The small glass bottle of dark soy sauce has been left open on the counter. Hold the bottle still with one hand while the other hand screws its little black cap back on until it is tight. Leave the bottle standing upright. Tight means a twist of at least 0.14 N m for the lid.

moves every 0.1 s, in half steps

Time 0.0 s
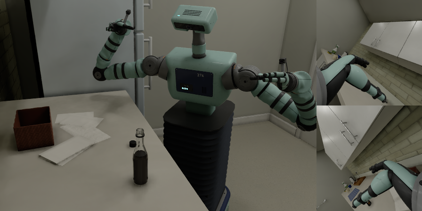C522 R459534561557501418418493443080t513490603i518589604m503590605e421601622 L576558456400499494494532595081t513510603i518411604m503411605e657620515

R501498503 L501498503t500499500
R502506492502498504500t500506501i500494501m500494500 L494504499t500494501i500506501m500506500
R506518475506494513500t500511501i500489501m500488500 L481512493503502499500t500490501i500510501m500511500
R510534457514488523500t500511501i500488501m500488500 L467522485505502496500t500491502i500507502m500506500
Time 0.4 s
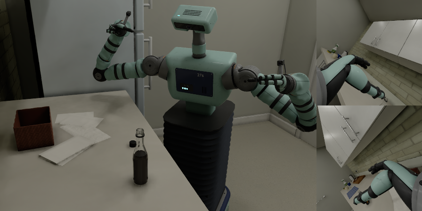C522 R459536558558506419420490441076t513495604i518583605m503584605e421602621 L574560455400500495495531595077t513505604i518417605m503415605e656621514

R512548439521484531500t500512500i500489500m500488500 L454532479508502495500t500497500i500501500m500501500
R515558427522482537500t500511500i500489500m500488500 L445540475508502495500t500498500i500502500m500503500
R518564422523480540500t500502500i500500499m500499500 L438548471508504495500t500490500i500506500m500504500
R518566422526480542500t500510500i500494500m500496500 L433552471510504495500t500499500i500500499m500502500
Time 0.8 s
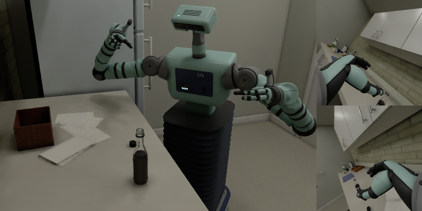C522 R463552541563538433435480427053t513506605i518572605m503572605e420600621 L560571449400504498499525597063t513497605i518422606m504421605e650623508

R519566420525480543500t500503500i500498500m500497500 L432552470511502493500t500497500i500501500m500502500
R519568420525480543500t500504500i500495500m500495500e490432487 L432552470510502495500t500504500i500499500m500501500e443524467
R520570421525480543500t500502500m500499500 L431552471510504495500e439524469
R520570421524480541500t501513498i500491499m500496499e495404466 L431552471510504492500e441520471
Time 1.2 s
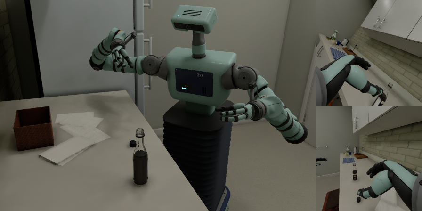C522 R467567525556566450452477415045t513511605i518568605m503569605e418584619 L546582442400508500502518598065t513499605i518421606m504422605e638628501

R516568425523480540500t500501500i500499500m500498500e492434436 L432548473509504494500e443516474
R513570428523482540500t500506500i500495500m500496500e490478402 L432548473510504495500
R517572426523482542500t499495500i500503500m500500501 L431552474511502493500m500499500
R520576425525480543500t500496500i500502500 L430552476509502494500
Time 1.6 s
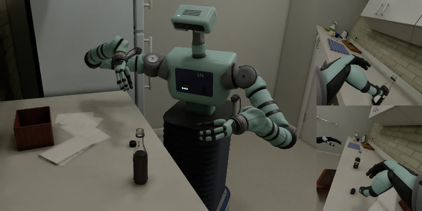C522 R470587507536590474475483405037t513515604i518564605m504566606e417577599 L529595435401513504506509599066t513500605i518422606m504422605e626631496

R522578426525480543500m500501500 L429552478509504494500
R524582430525480543500 L428550479510504495500
R522584434523478542500 L429548482510502495500
R518586443518482535500 L433546487509502494500
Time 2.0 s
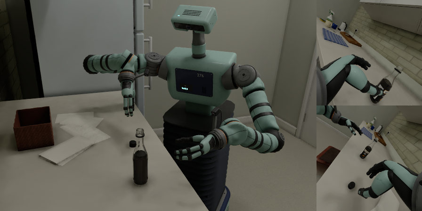C522 R474606492508600496494496400042t513512604i518566605m504567605e422577574 L513607431402516509509502600066t513500605i518422606m504421605e612632492

R513584456511490523500 L440538494
R508572472506496513500 L453528499
R504552486 L468518502501500498500
R503530495 L482508503
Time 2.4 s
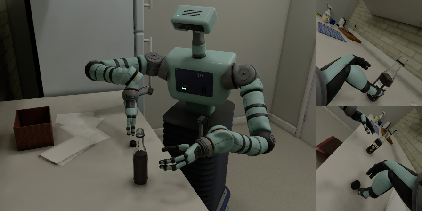C522 R475621487500600501497501400042t513512604i518566605m504567605e426582565 L503613430402518510510500600066t513500605i518422606m504421605e603634492

R503510499 L493502503
R502500501 L499498502
hold
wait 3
R502494504 L502494504
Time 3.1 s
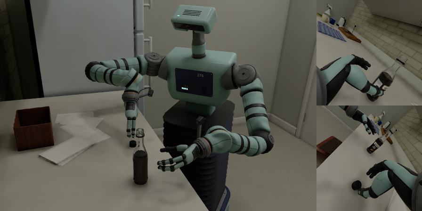C522 R475622486500600500497500400042t513512604i518566605m504567605e426583565 L503614430402518509510500600066t513500605i518422606m504421605e602634492

hold
R501496503 L503494502
hold
hold
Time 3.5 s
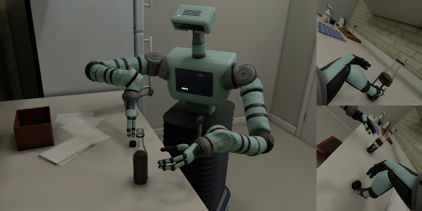C522 R475621487500600500497500400042t513512604i518566605m504567605e426583565 L503613430402518509510500600066t513500605i518422606m504421605e602634492

R500514500 L479502504
R498532499e500508500 L455508505
R497542501e500504500 L442508507
R497540501 L442508507
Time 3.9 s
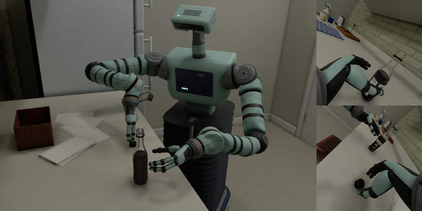C522 R475628486500600500497500400042t513512604i518566605m504567605e426584565 L495615430402518510510500600066t513500605i518422606m504421605e595634492

R499532502 L455504508
R502520501 L472502507
R503508502 L488498504
hold
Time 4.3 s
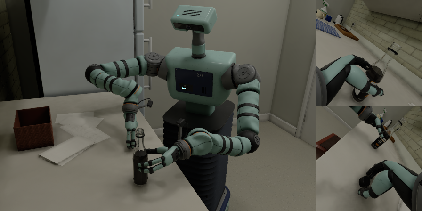C522 R475633486500600500497500400042t513512604i518566605m504567605e426587565 L487616431402518510510500600066t513500605i518422606m504421605e588634493

hold
hold
Rt500503500i500497500m500497500 Lm500503500
R502498501t500506500i500495500m500495500 Lt500497500i500503500m500505500
Rm500495500 L501496503
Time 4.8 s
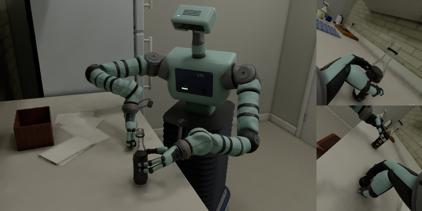C522 R475633486500600500497500400035t513515604i518563605m504563605e426587565 L488616431402518509510500600063t513499605i518423606m504424605e588634493

Rt500505500i500495500m500495500 Lm500505500
Rt500504500i500496500m500495500 Lt500498500i500502500m500505500
Rt500504500i500496500m500495500 Lt500498500i500502500m500505500
Rt500504500i500496500m500495500 Li500502500m500505500
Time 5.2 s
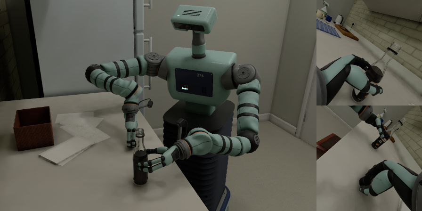C522 R475633486500600500497500400025t513520604i518558605m504558605e426587565 L487616431402518509510500600056t513496605i518425606m504430605e588634493

Rt500504500i500496500m500495500 Lt500498500i500503500m500505500
Rt500499500i500498500m500495500 Lt500498500m500505500
Ri500501500m500494500 Lt500498500i500502500m499500500
Rt500505499i500497499m500499499 Lt500498500i500503500m500499500
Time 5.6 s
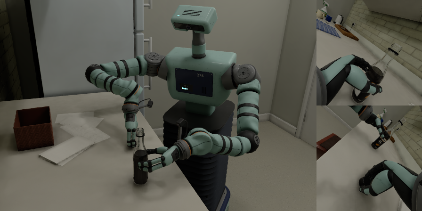C522 R475633486500600500497500400024t513519605i518557605m504553606e426587565 L487616431402518509510500600051t513494605i518428606m503433605e588634493

Rt501515496i500493498m500498498 Lt500498500
Rt501517496i500491498 Lt500497500
Rt501512497i500493498 Li500503500
Rt501512497i499491498m500496499 Lt500497500i500504500
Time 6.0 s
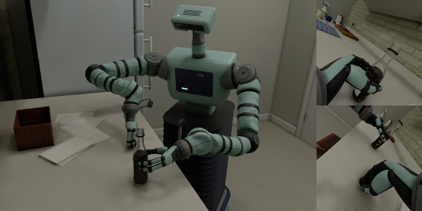C522 R475633486500600500497500400020t513522604i518557605m503554605e426587565 L487616431402518509510500600048t513492605i518431606m504432605e588634493

Rt501512497 Lt500497500
Rt501513497 Li500505500
Lt500497500i500506500
Rt501514496i500490497 Lt500497500i500501500
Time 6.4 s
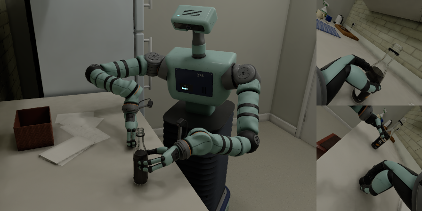C522 R475633486500600500497500400020t513522604i518557605m503554605e426587565 L487616431402518509510500600044t513490605i518435606m504432605e588634493

Lt500499500i500502500m500501500
Rm500496498 Lt500492499i500506499m500503500
Rt502515496 Lt501485498i500512498m500506499
R501494503i499489497m501495498 Lt501481496i500515496m500507498
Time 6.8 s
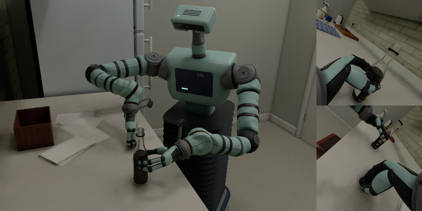C522 R475633486500600500497500400020t513523604i518556605m503554605e426587565 L487616431402518509510500600040t513488605i518436606m504434605e588634493

R501474503
R502452501t502516495 Lt501480496i499516497m500507499
R502426501 Li499515497m500506499
R502406501t502517495i499488496 L501496506
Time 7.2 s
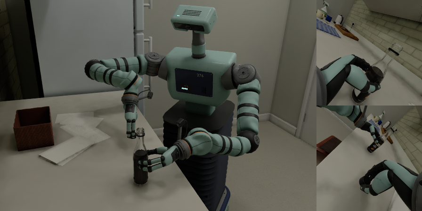C522 R475621486500600500497500400020t513523604i518556605m504554605e425581565 L487616431402518509510500600039t512488605i518437605m504435605e588634493

R502396501m500495498 L502488520
R502390504 L500480538
R502388504t502518494 L499476563499502502500
R502390504 L500480584499504502500t504479496
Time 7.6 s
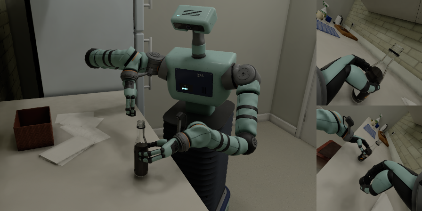C522 R475598486500600500497500400019t513523604i518556605m504554605e427568565 L487614441402518510510500599039t511488604i518437605m503435605e588638497

R505390503 L498486599500504500500
R509396505 L497490608502506501500
R510420506 L496492613502506501500e498536548
R513446506 L496494613500506500500e509526536
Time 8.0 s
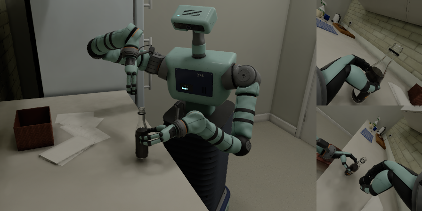C522 R476580487500600500497500400019t513523604i518557605m504554605e430557565 L487612462402518513513500599039t512488605i518437605m503435605e587647508

R520466510 L497498608500506500500e513518524
R526480511 L495500603499506502500e511516523
R528496512 L497500589499506502500e506514520
R523514512 L499502570e509506508
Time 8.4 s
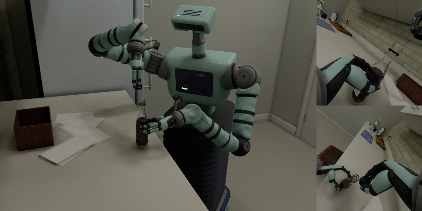C522 R481576489500600500497500400019t513523604i518557605m504554605e432554564 L486613485403517516516500599039t512488605i518437605m503435605e589651515

R518524509 L499508544e511504502
R513526506 L499512525e509504505
R507524504 L502512513500502500500e507504507
R505522503 L503512507
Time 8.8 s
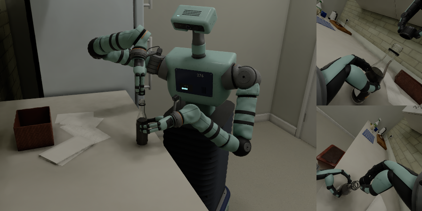C522 R483581490500600500497500400019t513523604i518557605m504554605e432556563 L485616490403517516517500599039t512488605i518437605m503435605e591653517

R503522502e495526492 L502506504500502500500
R503518502e497520493
R502510501 L500500500
R501502503
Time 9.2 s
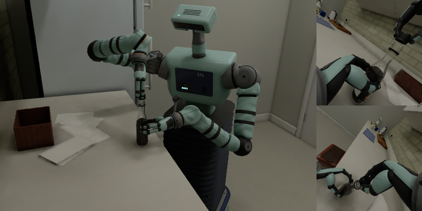C522 R484586490500600500497500400019t513523604i518557605m504554605e431559563 L485617490403517517518500598039t514488605i518437605m504435605e591652517

R501498503
hold
hold
R501500503
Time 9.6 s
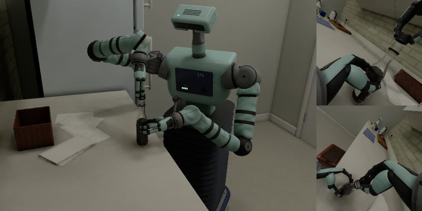C522 R484586490500600500497500400019t513523604i518557605m504554605e431559563 L485617490403517517518500598039t514488605i518437605m504435605e592653517

R502504504
R502504504
R501504503
R502506501
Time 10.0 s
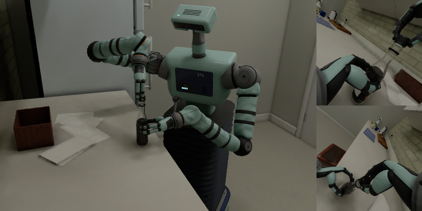C522 R484588490500600500497500400019t513523604i518557605m504554605e430560563 L485617490403517517518500598039t514488605i518437605m504435605e592653517

R502508501
R502508501
R502508501
R502508501
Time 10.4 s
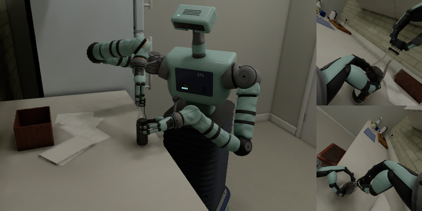C522 R484590490500600500497500400019t513523604i518557605m504554605e430561563 L485617490403517517518500598039t514488605i518437605m504435605e592653517

R501506503t503517495i499486496
hold
hold
hold
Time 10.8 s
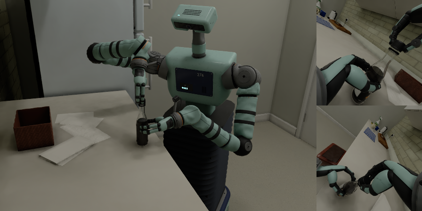C522 R484591490500600500497500400019t513523604i518556605m504553605e430562563 L485617490403517517518500598039t514488605i518437605m504435605e592652517

R502498501500530500500t503523492i499483494m500494498 Lt501473493i499519495m500507498
R502500501500564500500t503525491i499482494 Lt501472493i499520495m500508498
R503500502500584500500t503526490i499481493m500493498
R503498502500594500500
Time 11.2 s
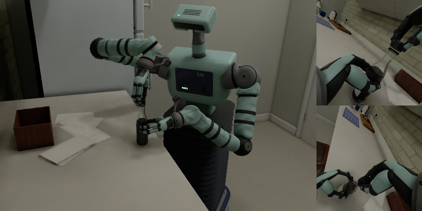C522 R484591491501600500450501413019t513523604i517556605m503553605e435556559 L485617490403517517518500598039t514487605i518437605m504436605e592652517

R503498502499598502500
R503500502501598503500e575440459
R503500502502598501500e585434465
R503498502500600500500
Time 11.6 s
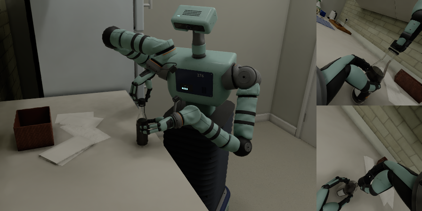C522 R484591491500600500404500470019t513523604i517556605m503553605e451542550 L485617490403517517518500598039t514487605i518437605m504436605e591653517

R502498501500600500500e580468465
R502498501500598500500
R503498502499598502500e572486471
R502498501502598501500e571490476
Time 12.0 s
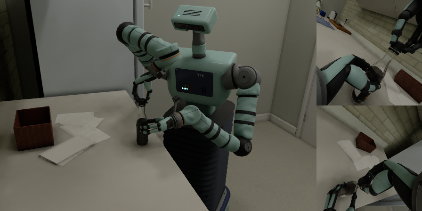C522 R484591491500600500411500545019t513523604i517556605m503553605e467537544 L485617490403517517518500598039t514488605i518437605m504436605e591653517

R502498501500596500500e564498476
R502498501500596500500e554508477
R500498500500596500500
R500498500498596499500
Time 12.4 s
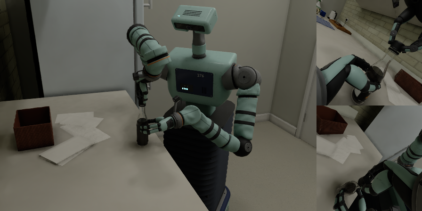C522 R485591490500600500465500594019t513523604i517556605m503553605e478538539 L486617490403517517518500598039t514487605i518437605m504436605e591653517

R499498502498596499500e489528484
R498498503500598500500
R500498504500598500500
R500498504500596500500
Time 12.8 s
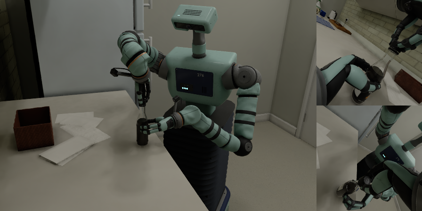C522 R485591490500600500538500593019t513523604i517556605m503553605e469545538 L485617490403517517518500598039t514488605i518437605m504436605e591653517

R498498503500596500500 Lt500472492
R498498503500598500500
R498498503497598501500
R499498502497594501500
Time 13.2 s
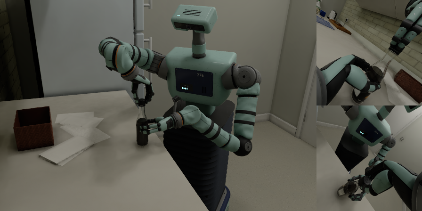C522 R484591490499600501586501551019t513523604i517556605m503553605e449553545 L485617490403517517518500598039t513487604i518437606m504436605e591653517

R501496503498580499500
R501496503497564498500
R502496501497546498500
R502496501497530501500
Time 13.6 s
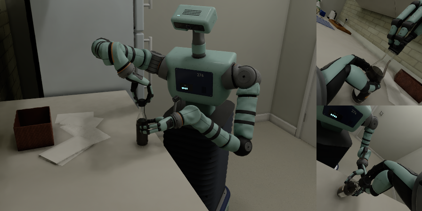C522 R484591490500600501600500501019t509523604i517556605m503554605e438555555 L485617490403517518518500598039t513487604i518436606m504435605e592653517

R502496501497524501500
R502496501497522501500
R499496502500522500500t510526491m501491497
R499496502500522500500
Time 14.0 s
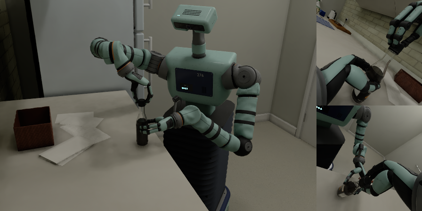C522 R484591490500600500599500486018t508523604i518555605m503554606e436555558 L485617490403517518518500598039t513487604i518436606m504435605e592653516

R502496501499524502500
R502498501499522502500t512526490
R502498501500514500500
hold
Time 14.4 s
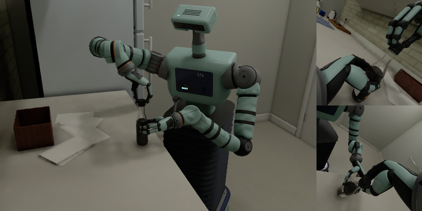C522 R484591490500600500596500472019t508523604i518555605m504554606e434555561 L485617490403517518518500598039t513487604i518436606m504435605e592652516

Rt513527489
hold
Rt511521493i499486495m500493497 Lt500474494i499520495
Rt504507499i500495499m500498499 Lt500476494i499519495m500508498
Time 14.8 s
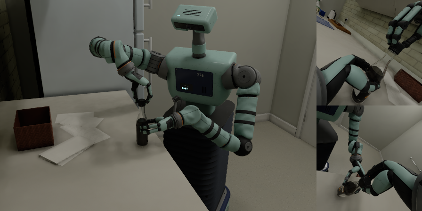C522 R484591490500600500596500472019t508523604i518555605m504554606e434555561 L485617490403517518518500598039t513487604i518436606m504435605e592652516

Rt500499500i500501500m500501500 Lt500478495i499518495
Rt500499500m500501500 Li499518496
Rt500498500i499502500m500502500 Lt499479496m500507499
Rt501498500i499502500m500502500 Lt499479496i500517496
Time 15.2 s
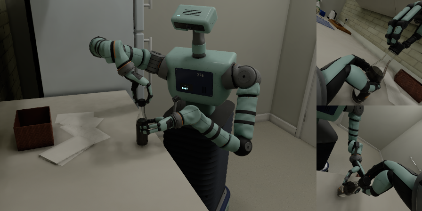C522 R484591490500600500596500472023t507521604i518557605m504556606e434555561 L485617490403517518518500598039t513487604i518436606m504435605e591653517

Rt501494500i500505500m500506500 Li500516496m500506499
Rt503490500i500512500m500511500 Lt499479496
R501496503t504488500i500514500m500513499
Ri500509500
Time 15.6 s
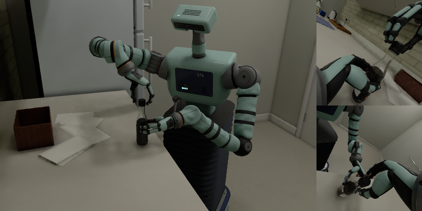C522 R484591490500600500596500472041t510513604i518567605m504566606e434554561 L485617490403517517518500598039t513488605i518437605m504436605e591653517

Rt503495500i500503500 Li499515497
R502498501
R502494501t501500500
R502478504
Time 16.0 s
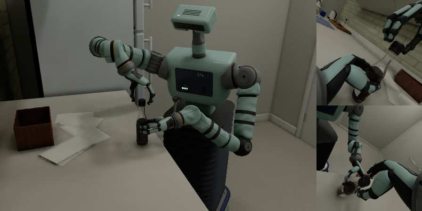C522 R484591490500600500596500472050t512508604i518571605m504571605e434554561 L485617490403517517518500598039t513488605i518437606m504436605e591653517

R502458508498496499500
R503452514494480501500
R504456521489464503500 L501498498
R504462524483454504500 L501490487
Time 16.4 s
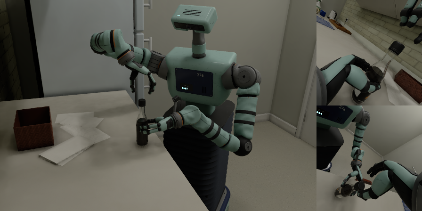C522 R484581493499600494600500490050t512508604i518571605m504571605e435551562 L485617489403517517518500598039t513488605i518437606m504436605e591653517

R504468528480450506500 L503480469500498500500
R504472531480450509500 L504476444t501480496
R504474535479450511500 L504480425500496500500t505480496
R506478539478450512500 L505484407
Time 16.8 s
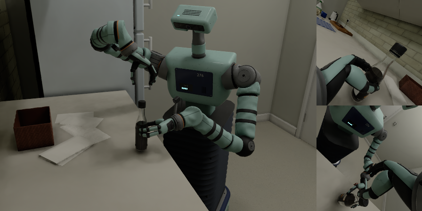C522 R484576499498597477596508528050t512508604i518571605m504571605e435548564 L485613475403518516516499599039t510488604i518437606m503435605e591648509

R506480539479450515500 L507490396498496499500e512458439
R506484539480452518500 L507492389500494500500e512456439
R505486541479452520500 L507494389499494502500e507454446
R505488541480454521500 L507496394499494502500e504452451
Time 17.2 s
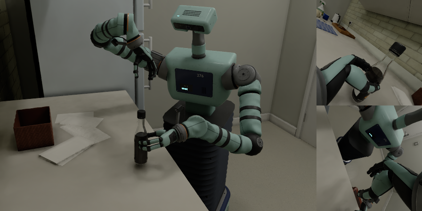C522 R485573506497592462580525555050t512508604i518571605m504571605e435544568 L486613454402517513513500599039t511488604i518437606m503435605e594639496

R505490538482458522500 L507498401500494500500t504479496e498450457
R504492531487468518500 L505500416e496456465
R502494523490480513500 L505502435500496500500e493464472
R502498513496490507500 L505508458e493478484
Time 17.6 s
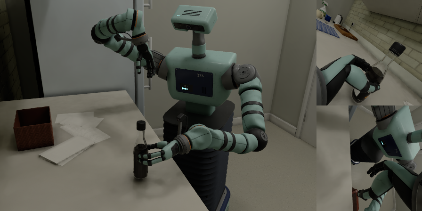C522 R486571513496586450559543569050t512508604i518571605m504571605e434541573 L487614433402517510510500599039t511488604i518437606m503435605e594629488

L502510478e495490492
L501510491498498499500e497496498
R502498501500500500500 L501512498t505479496
hold
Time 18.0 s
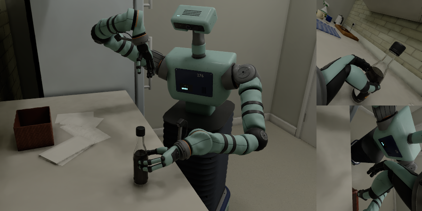C522 R486572512496587450559543569050t512508604i518571605m504571605e435541573 L487616431402517509509500600039t513488604i518437606m504436605e594628488

hold
hold
L501498503
L501498503t501484498i499511498m500504499
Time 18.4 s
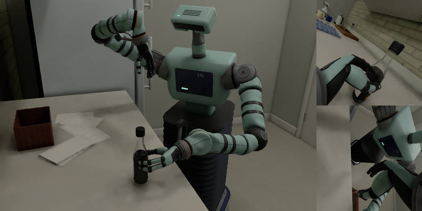C522 R486572512496587450559542569050t512508604i518571605m504571605e435541572 L487617431402518509509500600039t514488605i518437606m504436605e594628488

Lt500494500i500504500m500501500
Lt500501500i500499500m500499500
Lt500501500i500499500m500498500
Lt500501500i500498500m500498500
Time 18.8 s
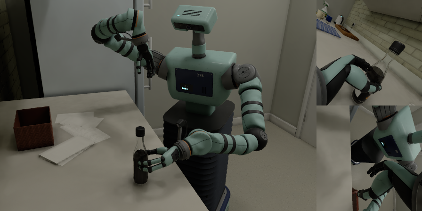C522 R486572512496587450559542569050t512508604i518571605m504571605e435541572 L487617431402518509509500600043t514491605i518435606m504435605e594628488

Lt500502500i500498500m500497500
R502496504 Lt499505500i500493500m500494500
Lt499510500i500488500m500489500
Li500488500m500489500
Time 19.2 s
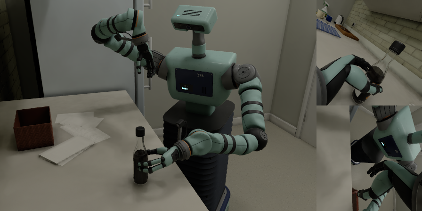C522 R486571513496587450559542569050t512508604i518571605m504571605e435541573 L487617431402518509509500600058t513497605i518427606m504427606e594628488

Lt499505500
L503496502i500497499
L519492500500500496500
L539486498499500490500
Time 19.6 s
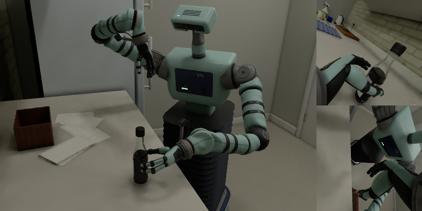C522 R486571513496587450559542569050t512508604i518571605m504571605e435541573 L490616431402520509509500600066t513500605i518422605m504421605e595628487

L555478499498500485500
L568470497498500480500
L573462496498502480500
L571456495498502480500
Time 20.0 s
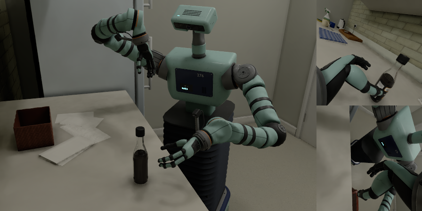C522 R486571513496587450559542569050t512508604i518571605m504571605e434541573 L503611429406532509509500600066t513500605i518422605m504421605e608621484

L566454496498500480500
L556454497498500480500
L540462499498502485500
L528474501499500490500
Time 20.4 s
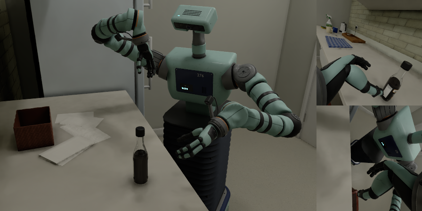C522 R486571513496587450559542569050t512508604i518571605m504571605e435541573 L516603428411546508509500600066t513500605i518422605m504421605e619609481

L515486502
hold
L499496502
L499496502
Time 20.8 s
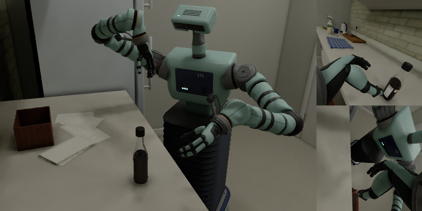C522 R486571513496587450559542569050t512508604i518571605m504571605e435541572 L517602428412547508509500600066t513500605i518422605m504421605e620608481

hold
hold
hold
hold
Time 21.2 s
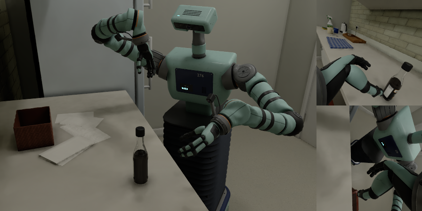C522 R486571513496587450559542569050t512508604i518571605m504571605e435541573 L517602428412547508509500600066t513500605i518422605m504421605e620608481

hold
hold
hold
hold
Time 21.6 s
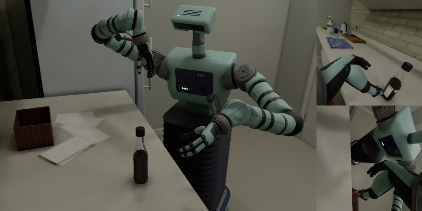C522 R486571513496587450559542569050t512508604i518571605m504571605e435541573 L517602428412547508509500600066t513500605i518422605m504421605e620608481

done
